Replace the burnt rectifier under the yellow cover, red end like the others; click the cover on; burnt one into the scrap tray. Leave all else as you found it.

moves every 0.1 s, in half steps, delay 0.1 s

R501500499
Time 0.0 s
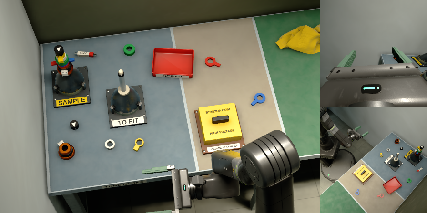C563 R485871369401507492491481598110e558775357

B504500500
B515501500
B530502500
B543502500
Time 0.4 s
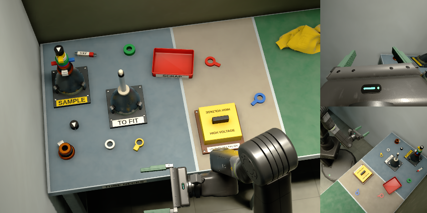C563 R482871371401507492491481598110e556775359

B552503500
B556503501
B557503501
B554503500
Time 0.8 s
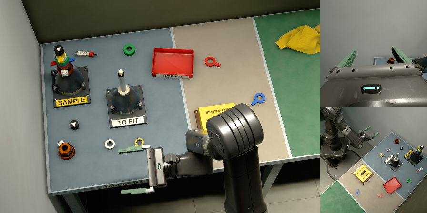C563 R464871387401507492491481598110e540775374

B547503500
B536503500
B523502500
B509500500
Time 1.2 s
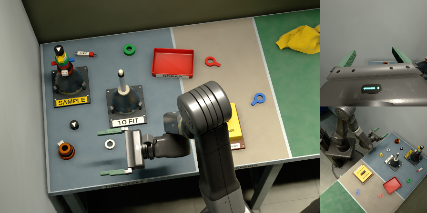C563 R450871400401507492491481598110e524775388

hold
hold
hold
hold
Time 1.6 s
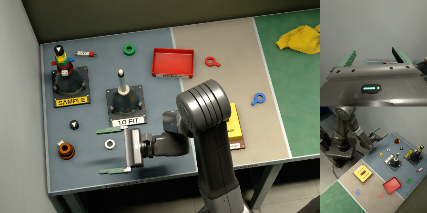C563 R450871400401507492491481598110e523775389

hold
hold
R515504505500508497500
R535508512497518494500
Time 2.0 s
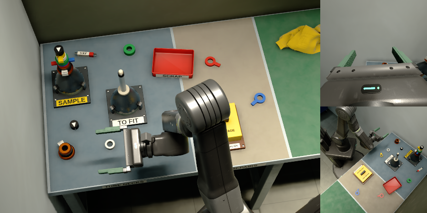C563 R450871401401507493491481598110e522775389

R564514523496530490500
R588522534495542486466
R602526537492550483500
R607526537489552483500
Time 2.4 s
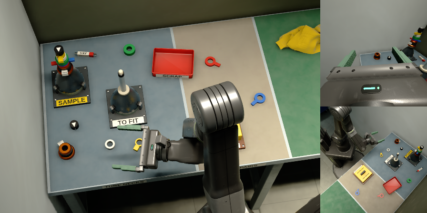C563 R468876408404518523520485597110e534772386

R610528538488552484500
R611528539487552482500
R611528539484552485500
R613528538484552488500
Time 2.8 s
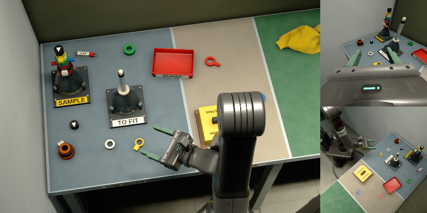C563 R493882417423532554554490583076e545769379

R613528538484552488500
R613528535482552489500
R615528534481552491500
R616528532480552493500
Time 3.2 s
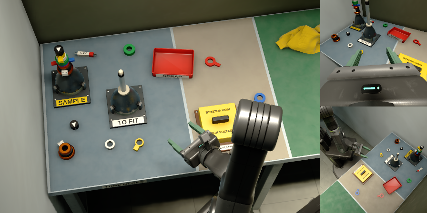C563 R515888424447544572579494561076e551768374

R615526531480552496500
R608526529480548496500
R592522524483542496500
R574516519486534499500
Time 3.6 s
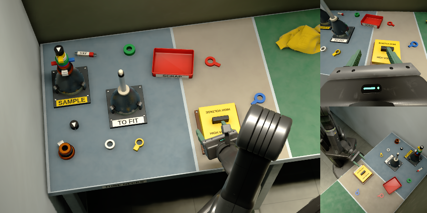C563 R541894431479558579596499526076e555767369

R550510514490522501500
R531506507494514500500
R513504502
hold
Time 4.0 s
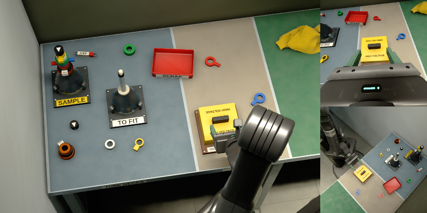C563 R549896433488562578599500515076e555767369

hold
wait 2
R498506507500500500492
R498514515
R496528528
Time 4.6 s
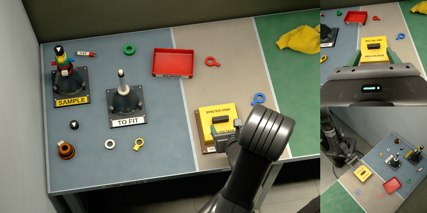C563 R549897434488562578599500515076e557768373

R493538536
R491542541
R493540539
R494534532
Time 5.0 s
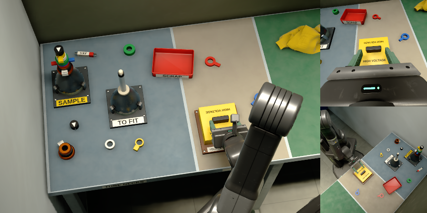C563 R547905442488562578599500515068e566777394

R495528524
R495518515
R497510511
hold
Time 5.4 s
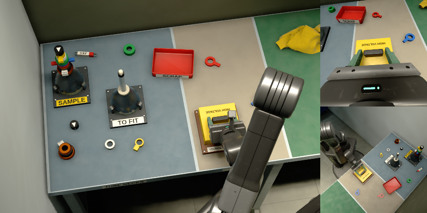C563 R547911448488562578599500515068e568782402

hold
R500500497500502500460
R499500499500502500460
R499498499500500500460
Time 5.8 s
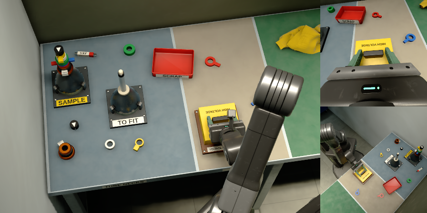C563 R547911448489562578599500514068e568783403

R499498499
R499500499500500500460
R500500497500500500490
R499500499500500500490
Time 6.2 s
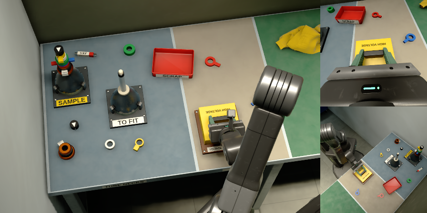C563 R547911448489562578599500514055e568782403

R499500499500500500490
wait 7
R499494499
R499488499
R499480499
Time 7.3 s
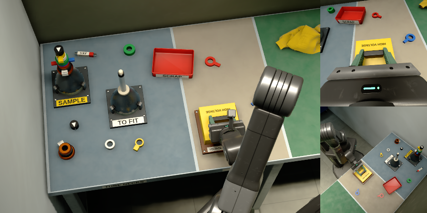C563 R547910448489562578599501514055e567781401

R499470499
R503464497501500499500
R511464498
R528470498
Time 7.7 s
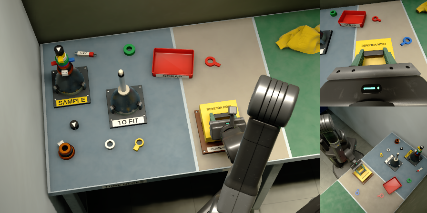C563 R547904448489561578599500514055e563776393

R550476498
R574488498
R593494499
R601500498500500500500
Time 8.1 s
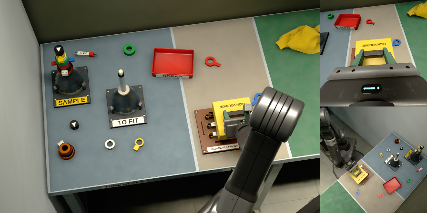C563 R560900448488561578599500515055e563772382

R598504497
R584512500
R564522499
R537534499
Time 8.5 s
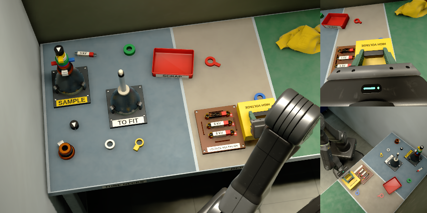C563 R582903447488561578599500515055e576775383

R517542498
R506542500
R500536500
R499526499
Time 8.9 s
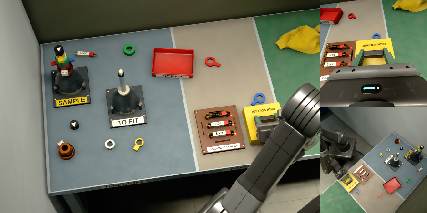C563 R585912448488561578599500514055e586782390

R497514497501500501515
R496506498
hold
R497500500500500500500
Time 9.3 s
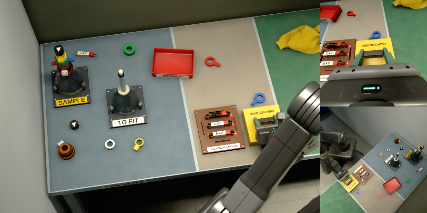C563 R585914447488561578599500514055e589784392

hold
hold
R499500499
hold
hold
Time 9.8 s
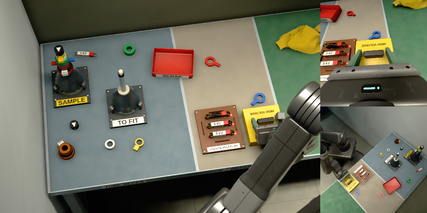C563 R585914447488561578599500514070e589785392

hold
hold
hold
R497498500
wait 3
R497490497
R499480496
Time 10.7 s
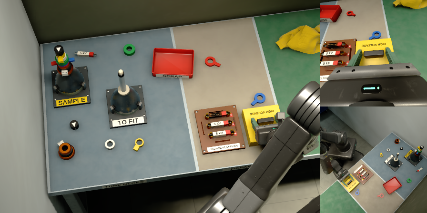C563 R584914447488561578599501514070e589784392

R499466493
R496456493500496500500
R486456497500488500500
R477466502500478500500
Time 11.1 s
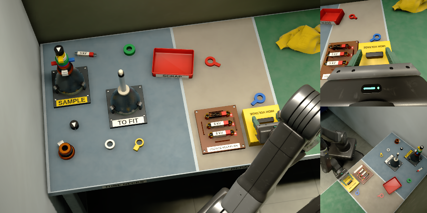C563 R584907446487561578599501516070e582779386

R464482508500464500500
R453494511499454499460
R447502513500448500460
R444506513500446500460
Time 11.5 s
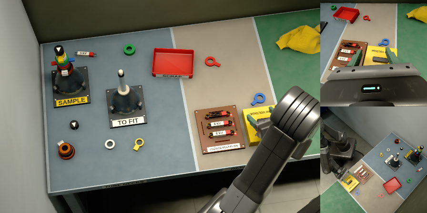C563 R576903448465561571589500545070e576777387

R446506512500444500500
R446506509500444500500
R446506509500446500468
R446506509500446500500
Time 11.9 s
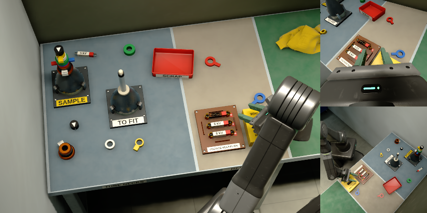C563 R564904450438561549563501578030e575781397

R447506507500444500500
R450506508500444500500
R453506508500446500500
R454506506500446500500
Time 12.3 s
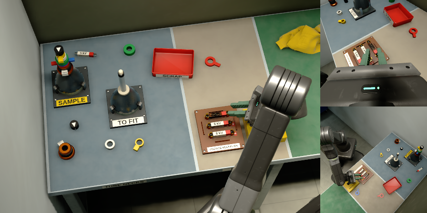C563 R553906452423561519525501597022e571787408

R459506505501450499500
R464508505500458500500
R477512502501472501500
R489514499501486501500
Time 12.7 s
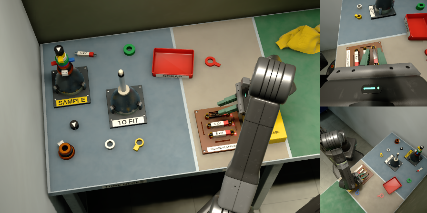C563 R545907454422562494492501600022e566791415

R494510497
R497506500
hold
hold
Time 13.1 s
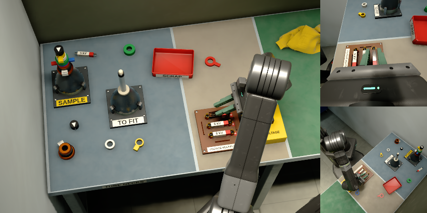C563 R543910454422561489486500599022e565793418

R500500497
hold
hold
hold
R499504499
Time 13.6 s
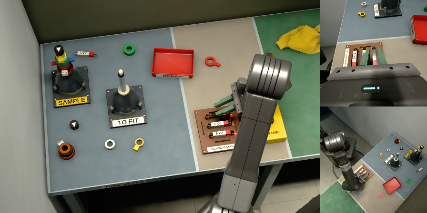C563 R544910454422561489486500599022e565793418

R499512499
R499522499
R500528497
R500528497
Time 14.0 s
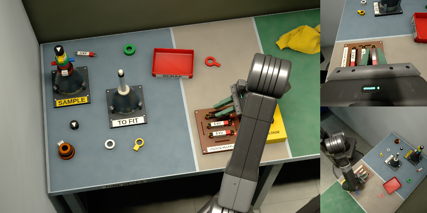C563 R543914454422561489486500599022e566795420

R499522496
R499514499
R499508499
R499504499
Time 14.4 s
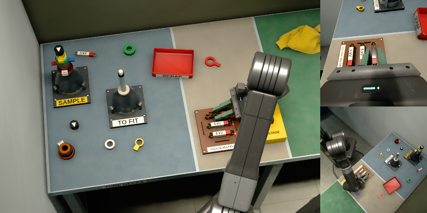C563 R543919454422561489486500599022e567799424

hold
R500500497501500499478
hold
R499498499
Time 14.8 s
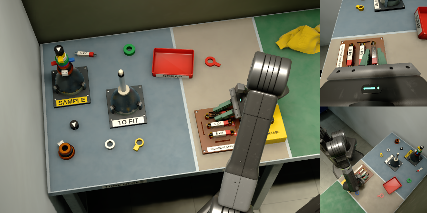C563 R543919454422562490486499599013e567799424

hold
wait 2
R500492497
R500486497
R500474497
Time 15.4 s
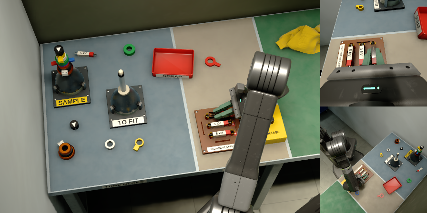C563 R543918454422562489486500599013e567798423

R499470499
R494468505
R488470516499502501500
R476476536499504501500
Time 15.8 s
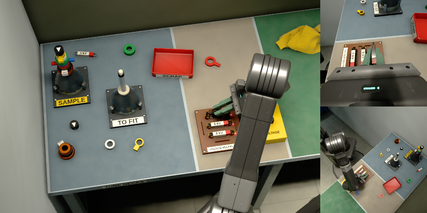C563 R542911455422562490487500599013e565794419

R464486552500506500500
R450494570500506500500
R444500581500508500500
R439502585501510499500
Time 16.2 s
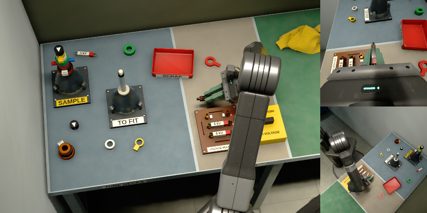C563 R532910470422562492491501600013e558797424

R439502585503510500500
R441502586501510501500
R441504586501510501500
R439504588501510501500
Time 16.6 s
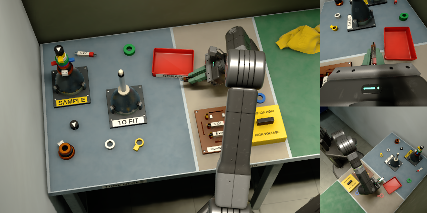C563 R519911490421562498498500600013e551803431

R442502585500510500500
R448502577501508499500
R456504565503508500500
R471506543
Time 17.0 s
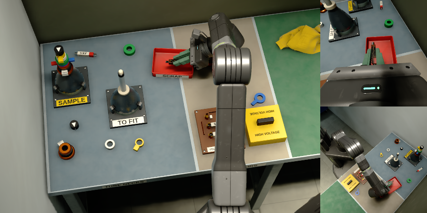C563 R508911505422562502503500600013e545809436

R486508521
R495506507500502500500
R499504499
R500500497
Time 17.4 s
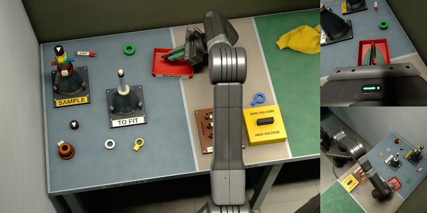C563 R505913510421562504505500600013e543813438

hold
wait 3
R502496496
hold
hold
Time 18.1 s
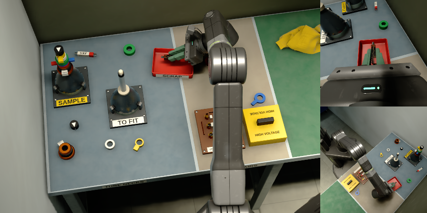C563 R505913510421562504505500600013e543813438

hold
R502504496
R502514496
R504524496
R504532496
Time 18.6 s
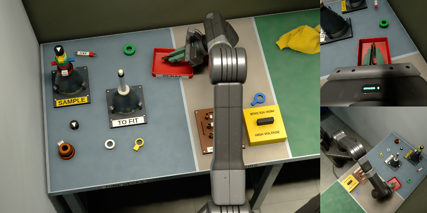C563 R505917509421562504505500600013e543815439

R503532494
R503526494
R503516494
R502508496500500500510
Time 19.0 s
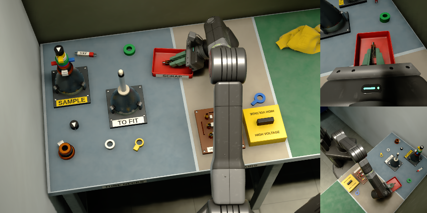C563 R506922509421562504505500600013e544818441

R500502497
hold
hold
hold
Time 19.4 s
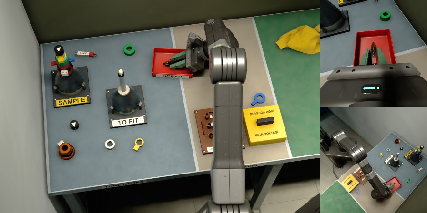C563 R506923509421562504505500600023e544818442

hold
R500490497
R499480499
R496464498
R490456498
R473458500
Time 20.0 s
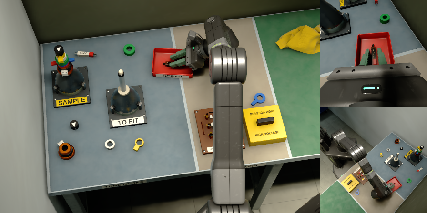C563 R506919509421562504505500600023e544816440

R452468503500502500500
R426480508500504500500
R407490511500506500513
R396496514501506501500
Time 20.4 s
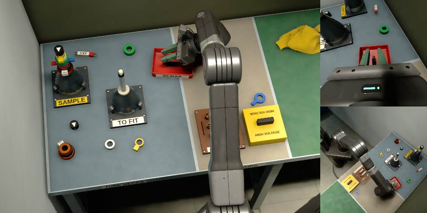C563 R493912510422562505507500600023e535812437

R393498514503506500500
R392498512501506499500
R392498512500504500500
R392498512501504501500
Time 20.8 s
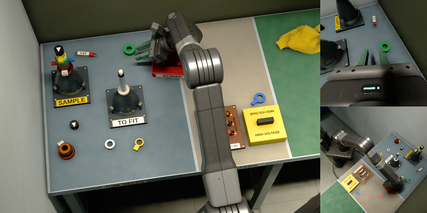C563 R468912514422562509511500599036e521815437

R395498512501506501500
R393496514500506500500
R395498512500506500500
R400500510501506501500
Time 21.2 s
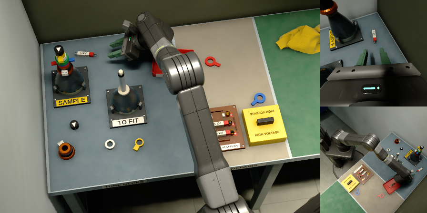C563 R448912517422562511515500599036e511819436

R413502509501506501500
R443502506
R472506502
R490504501
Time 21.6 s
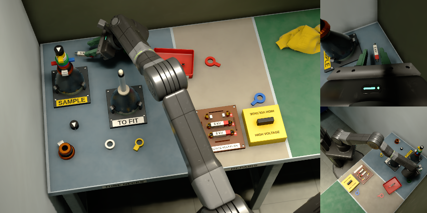C563 R428913519422561514518500598036e501826436

R499504499
hold
hold
hold
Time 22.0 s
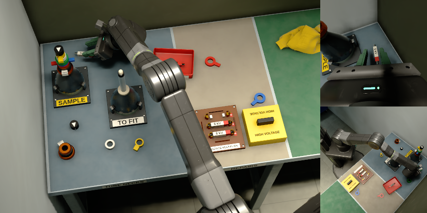C563 R428914519422561514518500598036e500827436

R497506500501498499490
R494514500501496499500
R490524504500494500500
R488530505500492500500
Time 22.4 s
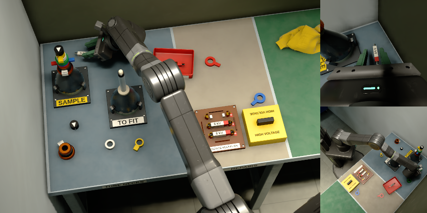C563 R427917519422562513516499599036e500829437

R488532505500492500500
R490524504500492500500
R494516503
R496510501500498500500
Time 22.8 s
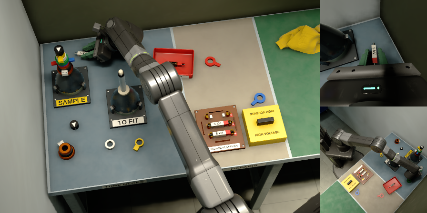C563 R424924521422562508510500599026e498839440

hold
hold
R501496499501500501474
hold
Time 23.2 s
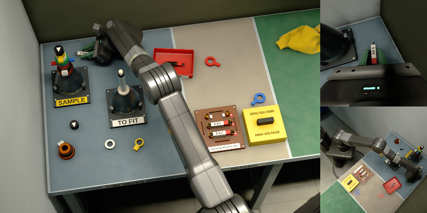C563 R424924521422562508510500600026e498840440

R500498497500500500500
hold
hold
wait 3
R501490499
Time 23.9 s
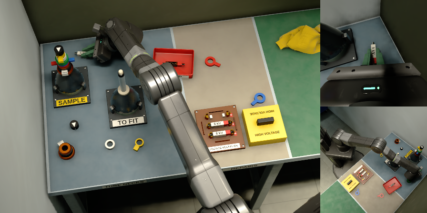C563 R424925521422562508510500600013e498840440

R501480499
R502468496
R507460493
R523460484500498500500
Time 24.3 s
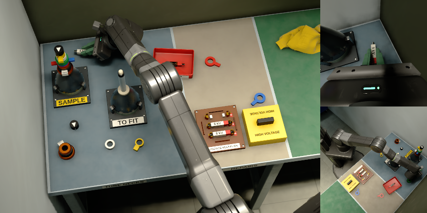C563 R425918521422562508510500600013e499835439

R544468474
R564478460500496500500
R582486450500494500500
R592490446500494500500
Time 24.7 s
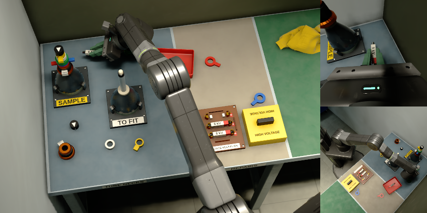C563 R438914513421561506507500600013e507822436

R595492443499494499500
R596494442499494499500
R596494442500492500500
R596494442500492500500
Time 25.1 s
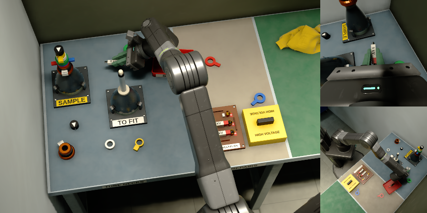C563 R457913503421562503504500600013e515813434

R596494442499494499500
R595492443499494499500
R595492443500494500500
R596494442500494500500
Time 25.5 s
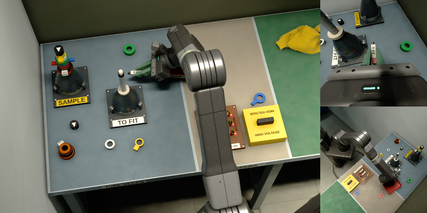C563 R481911489421562499499500600013e530802429

R596494442500492500500
R596494445
R596494445499494499500
R596494442499492499500
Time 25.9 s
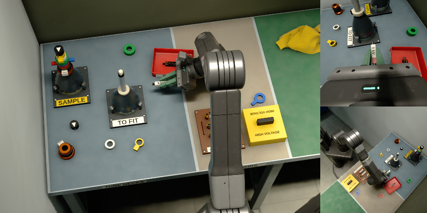C563 R502910477421562496495500600013e542797425

R596494442
R596494442500494500500
R595494443500492500500
R595494443499492499500
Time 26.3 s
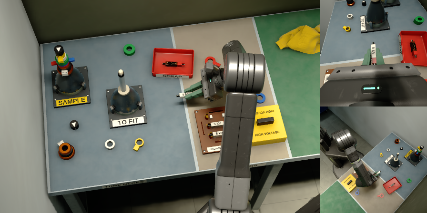C563 R523909465421561493490500600013e553793421

R592494446499494499500
R580498454500496500500
R564504463500496500500
R539510475
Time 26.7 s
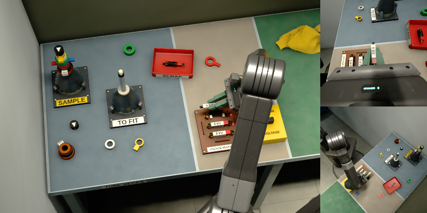C563 R540908456422561490487500599013e562792418

R519514488
R507516493
R503514497
R500510500
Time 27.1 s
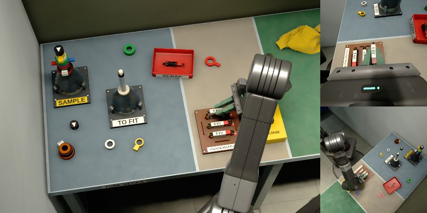C563 R544912453422562489486500599013e566794419

hold
R499500499
R499500499
hold
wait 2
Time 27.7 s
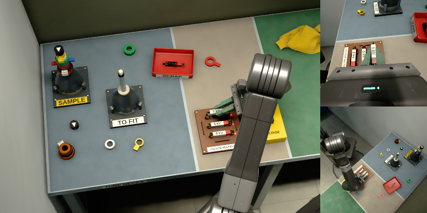C563 R544913454422562489486500599013e566795420

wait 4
R499506499501498499500
R499514499500498497500
R499518499
R499516499
R499514499
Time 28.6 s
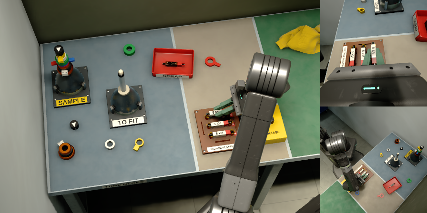C563 R544915454423563488485500599013e566796421

R499514499
R499514499501500499500
R499514499
R499520499500500497500
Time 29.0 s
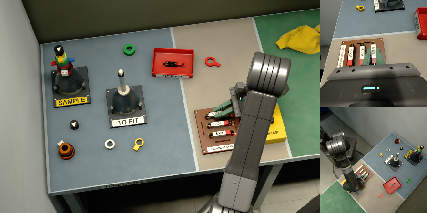C563 R543918454422562489486500599013e567798423

R499524499500500494500
hold
hold
R499512499
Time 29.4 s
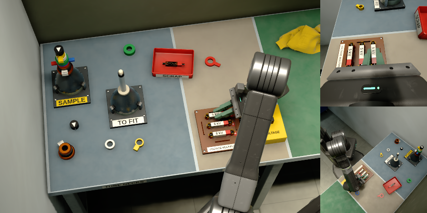C563 R544919454422562489486500599013e567799424

R499506499500500497500
R499500499
R499496499
hold
hold
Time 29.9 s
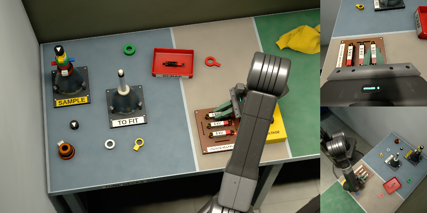C563 R544919454423562489486500599013e567799424

R499496499500500500510
R499498499
hold
hold
hold
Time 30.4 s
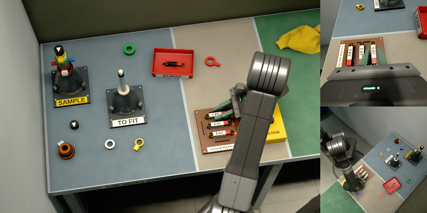C563 R543919454423562489486500599023e567798424

hold
R501494499
R501486499
R500476497
R502470496500504500500
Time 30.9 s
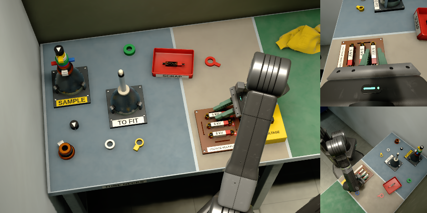C563 R544916454423562489486500599023e566797422

R509470495500514500500
R517472492500522500500
R529478487500534500500
R539482483500546500540
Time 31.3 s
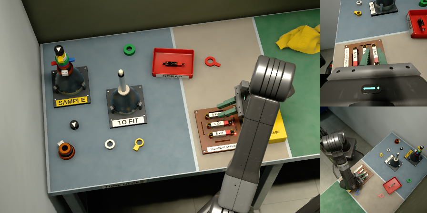C563 R547911453422562499499500600023e567792417

R545484481500552500540
R548486481500554500540
R549488482500556500540
R550488481500556500519
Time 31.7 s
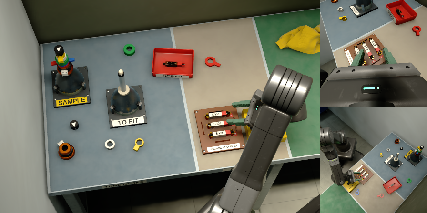C563 R557908449428562530538500592067e574785405

R551488478500554500500
R552486480501554499500
R552486480501556499500
R552488477500556500500
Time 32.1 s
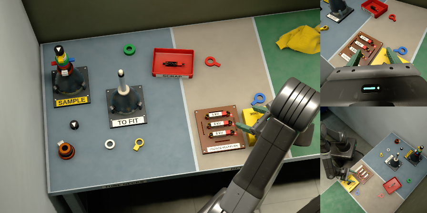C563 R570904444450562561577500564076e577778389

R552488477500554500500
R553488478500554500500
R551490478500550500500
R542492481500542500500
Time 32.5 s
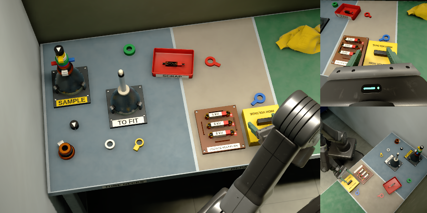C563 R582902439478562576596500528076e577774379

R526498487500528500500
R512502492501514499500
R503504497
hold
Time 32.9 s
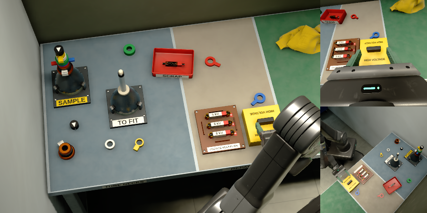C563 R586902437489561578599500514076e578774377

R497502500
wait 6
R497500500
hold
hold
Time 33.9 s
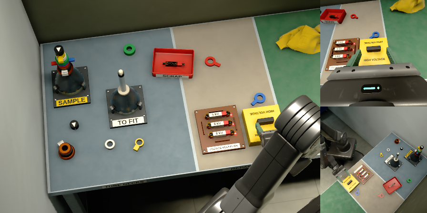C563 R586903438489561578599500515076e578774377

R497506506500500500492
R494516514
R493528525
R494536532
R493536531
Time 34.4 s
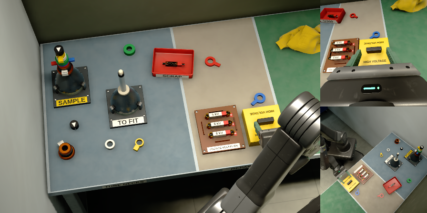C563 R586906441489561578599500515067e582777382

R493530525
R495520515
R495512510500500500500
hold
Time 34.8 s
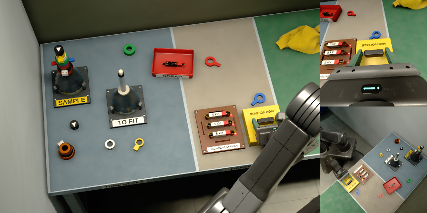C563 R585913447489561578599500515068e587783391

hold
R499498499500500500460
R499500499500500500460
R500500500500500500460
hold
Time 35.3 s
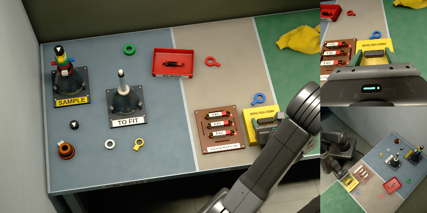C563 R584914447489562578599500514068e588784392

hold
R497498500500500500490
R497498500500500500490
R499498499500500500490
hold
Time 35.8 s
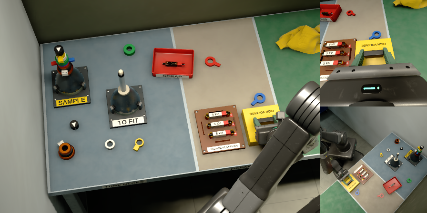C563 R585914447488562578599500515055e588784391

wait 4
R497490500
R497478500
R496464498
R490452498
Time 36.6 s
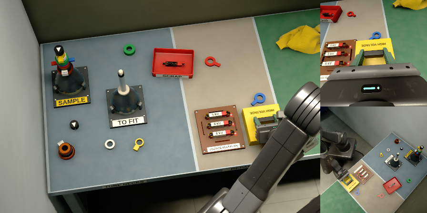C563 R584911447488562578599500515055e583780388

R472452499
R450462502
R426476502
R407486501
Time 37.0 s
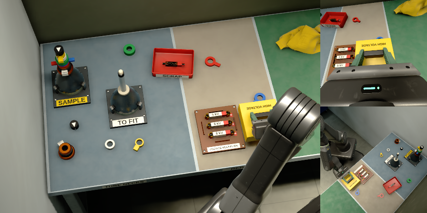C563 R577902447489562578599500514055e570773382

R398490501
R397494500
R411500500
R429506500
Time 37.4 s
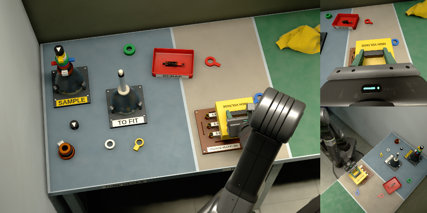C563 R555900448489562578599500514055e561772383

R455512501
R476518500
R492520500
R499516499
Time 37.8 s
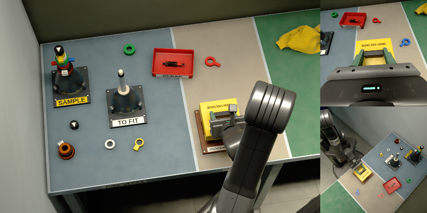C563 R546904448489562578599500514055e561775391

R500510497
R499506499
hold
hold
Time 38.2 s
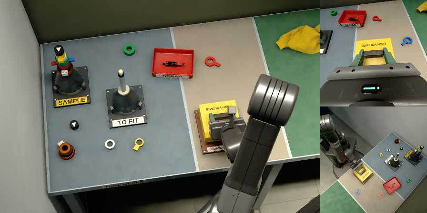C563 R546906448488562578599500514055e563777394

hold
R500508497
R500516497
R499518499
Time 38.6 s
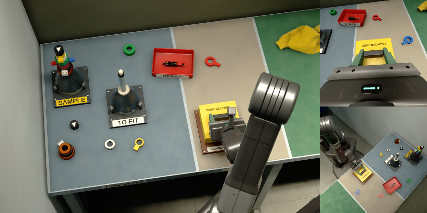C563 R546907448488562578599500515055e564778395

R499518499
R499514499
R499512499
R499512499
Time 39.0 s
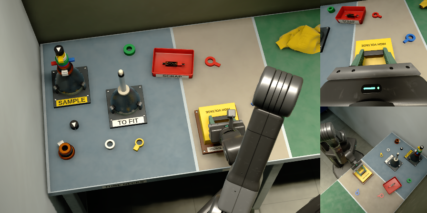C563 R546911448488561578599500514055e567782402

R499516499497500500500
R499522501
R499526501
hold
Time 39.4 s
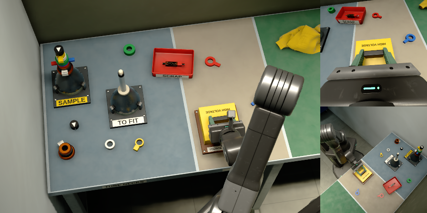C563 R546911448488561579599500514056e568783404

hold
R499520501
R499512499
R499504499494500500500
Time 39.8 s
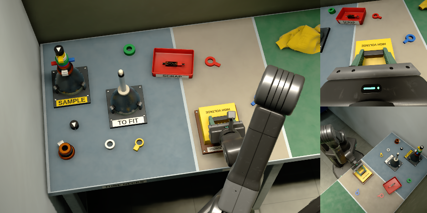C563 R546911448488560579599500514055e569784404

R499498499
R499496499
hold
hold
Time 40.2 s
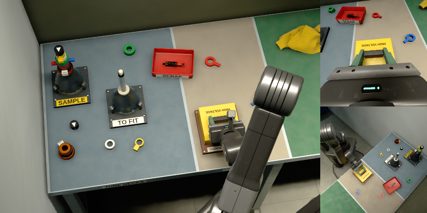C563 R546911448488561578599500514055e568783403

R499498499499500501510
R499500499499500501519
hold
hold
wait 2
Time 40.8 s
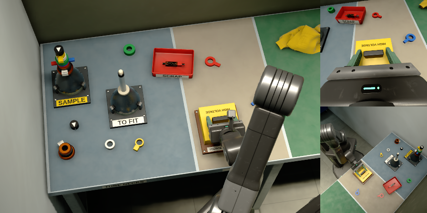C563 R547911448488561578599500514074e568783403

hold
R497498497
R499488490
R501476477
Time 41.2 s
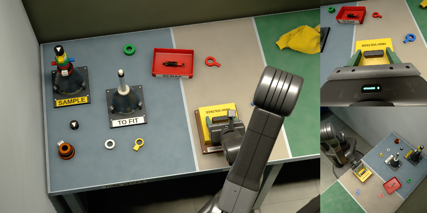C563 R546910447488562578599501515074e567781401

R505460461
R507446448
R507440439
R506442441
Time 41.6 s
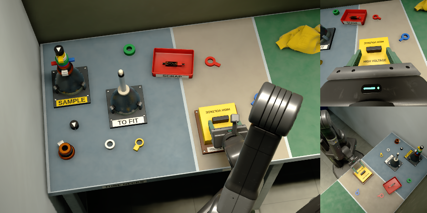C563 R548901438488561578599501515074e563773386

R505450449
R505460461
R503474473
R502484485
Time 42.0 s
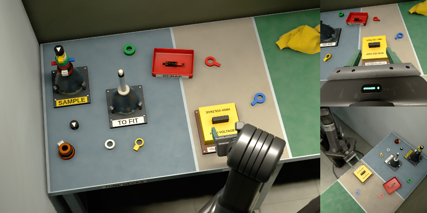C563 R549890427488561578599501515074e547765353

hold
hold
hold
hold
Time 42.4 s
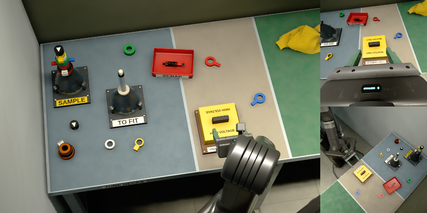C563 R549889427488562578599501514074e545765350

hold
hold
hold
hold
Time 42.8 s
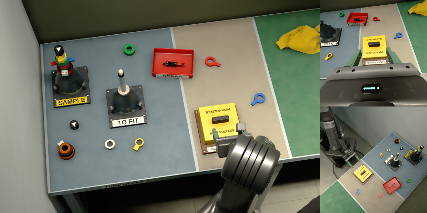C563 R549890427488562578599501515074e545765350

hold
hold
hold
hold
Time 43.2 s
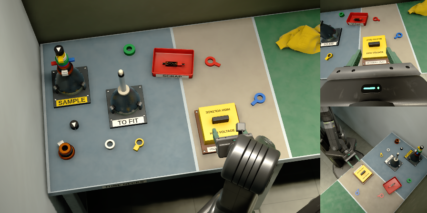C563 R549890427488562578599501515074e545765350

done
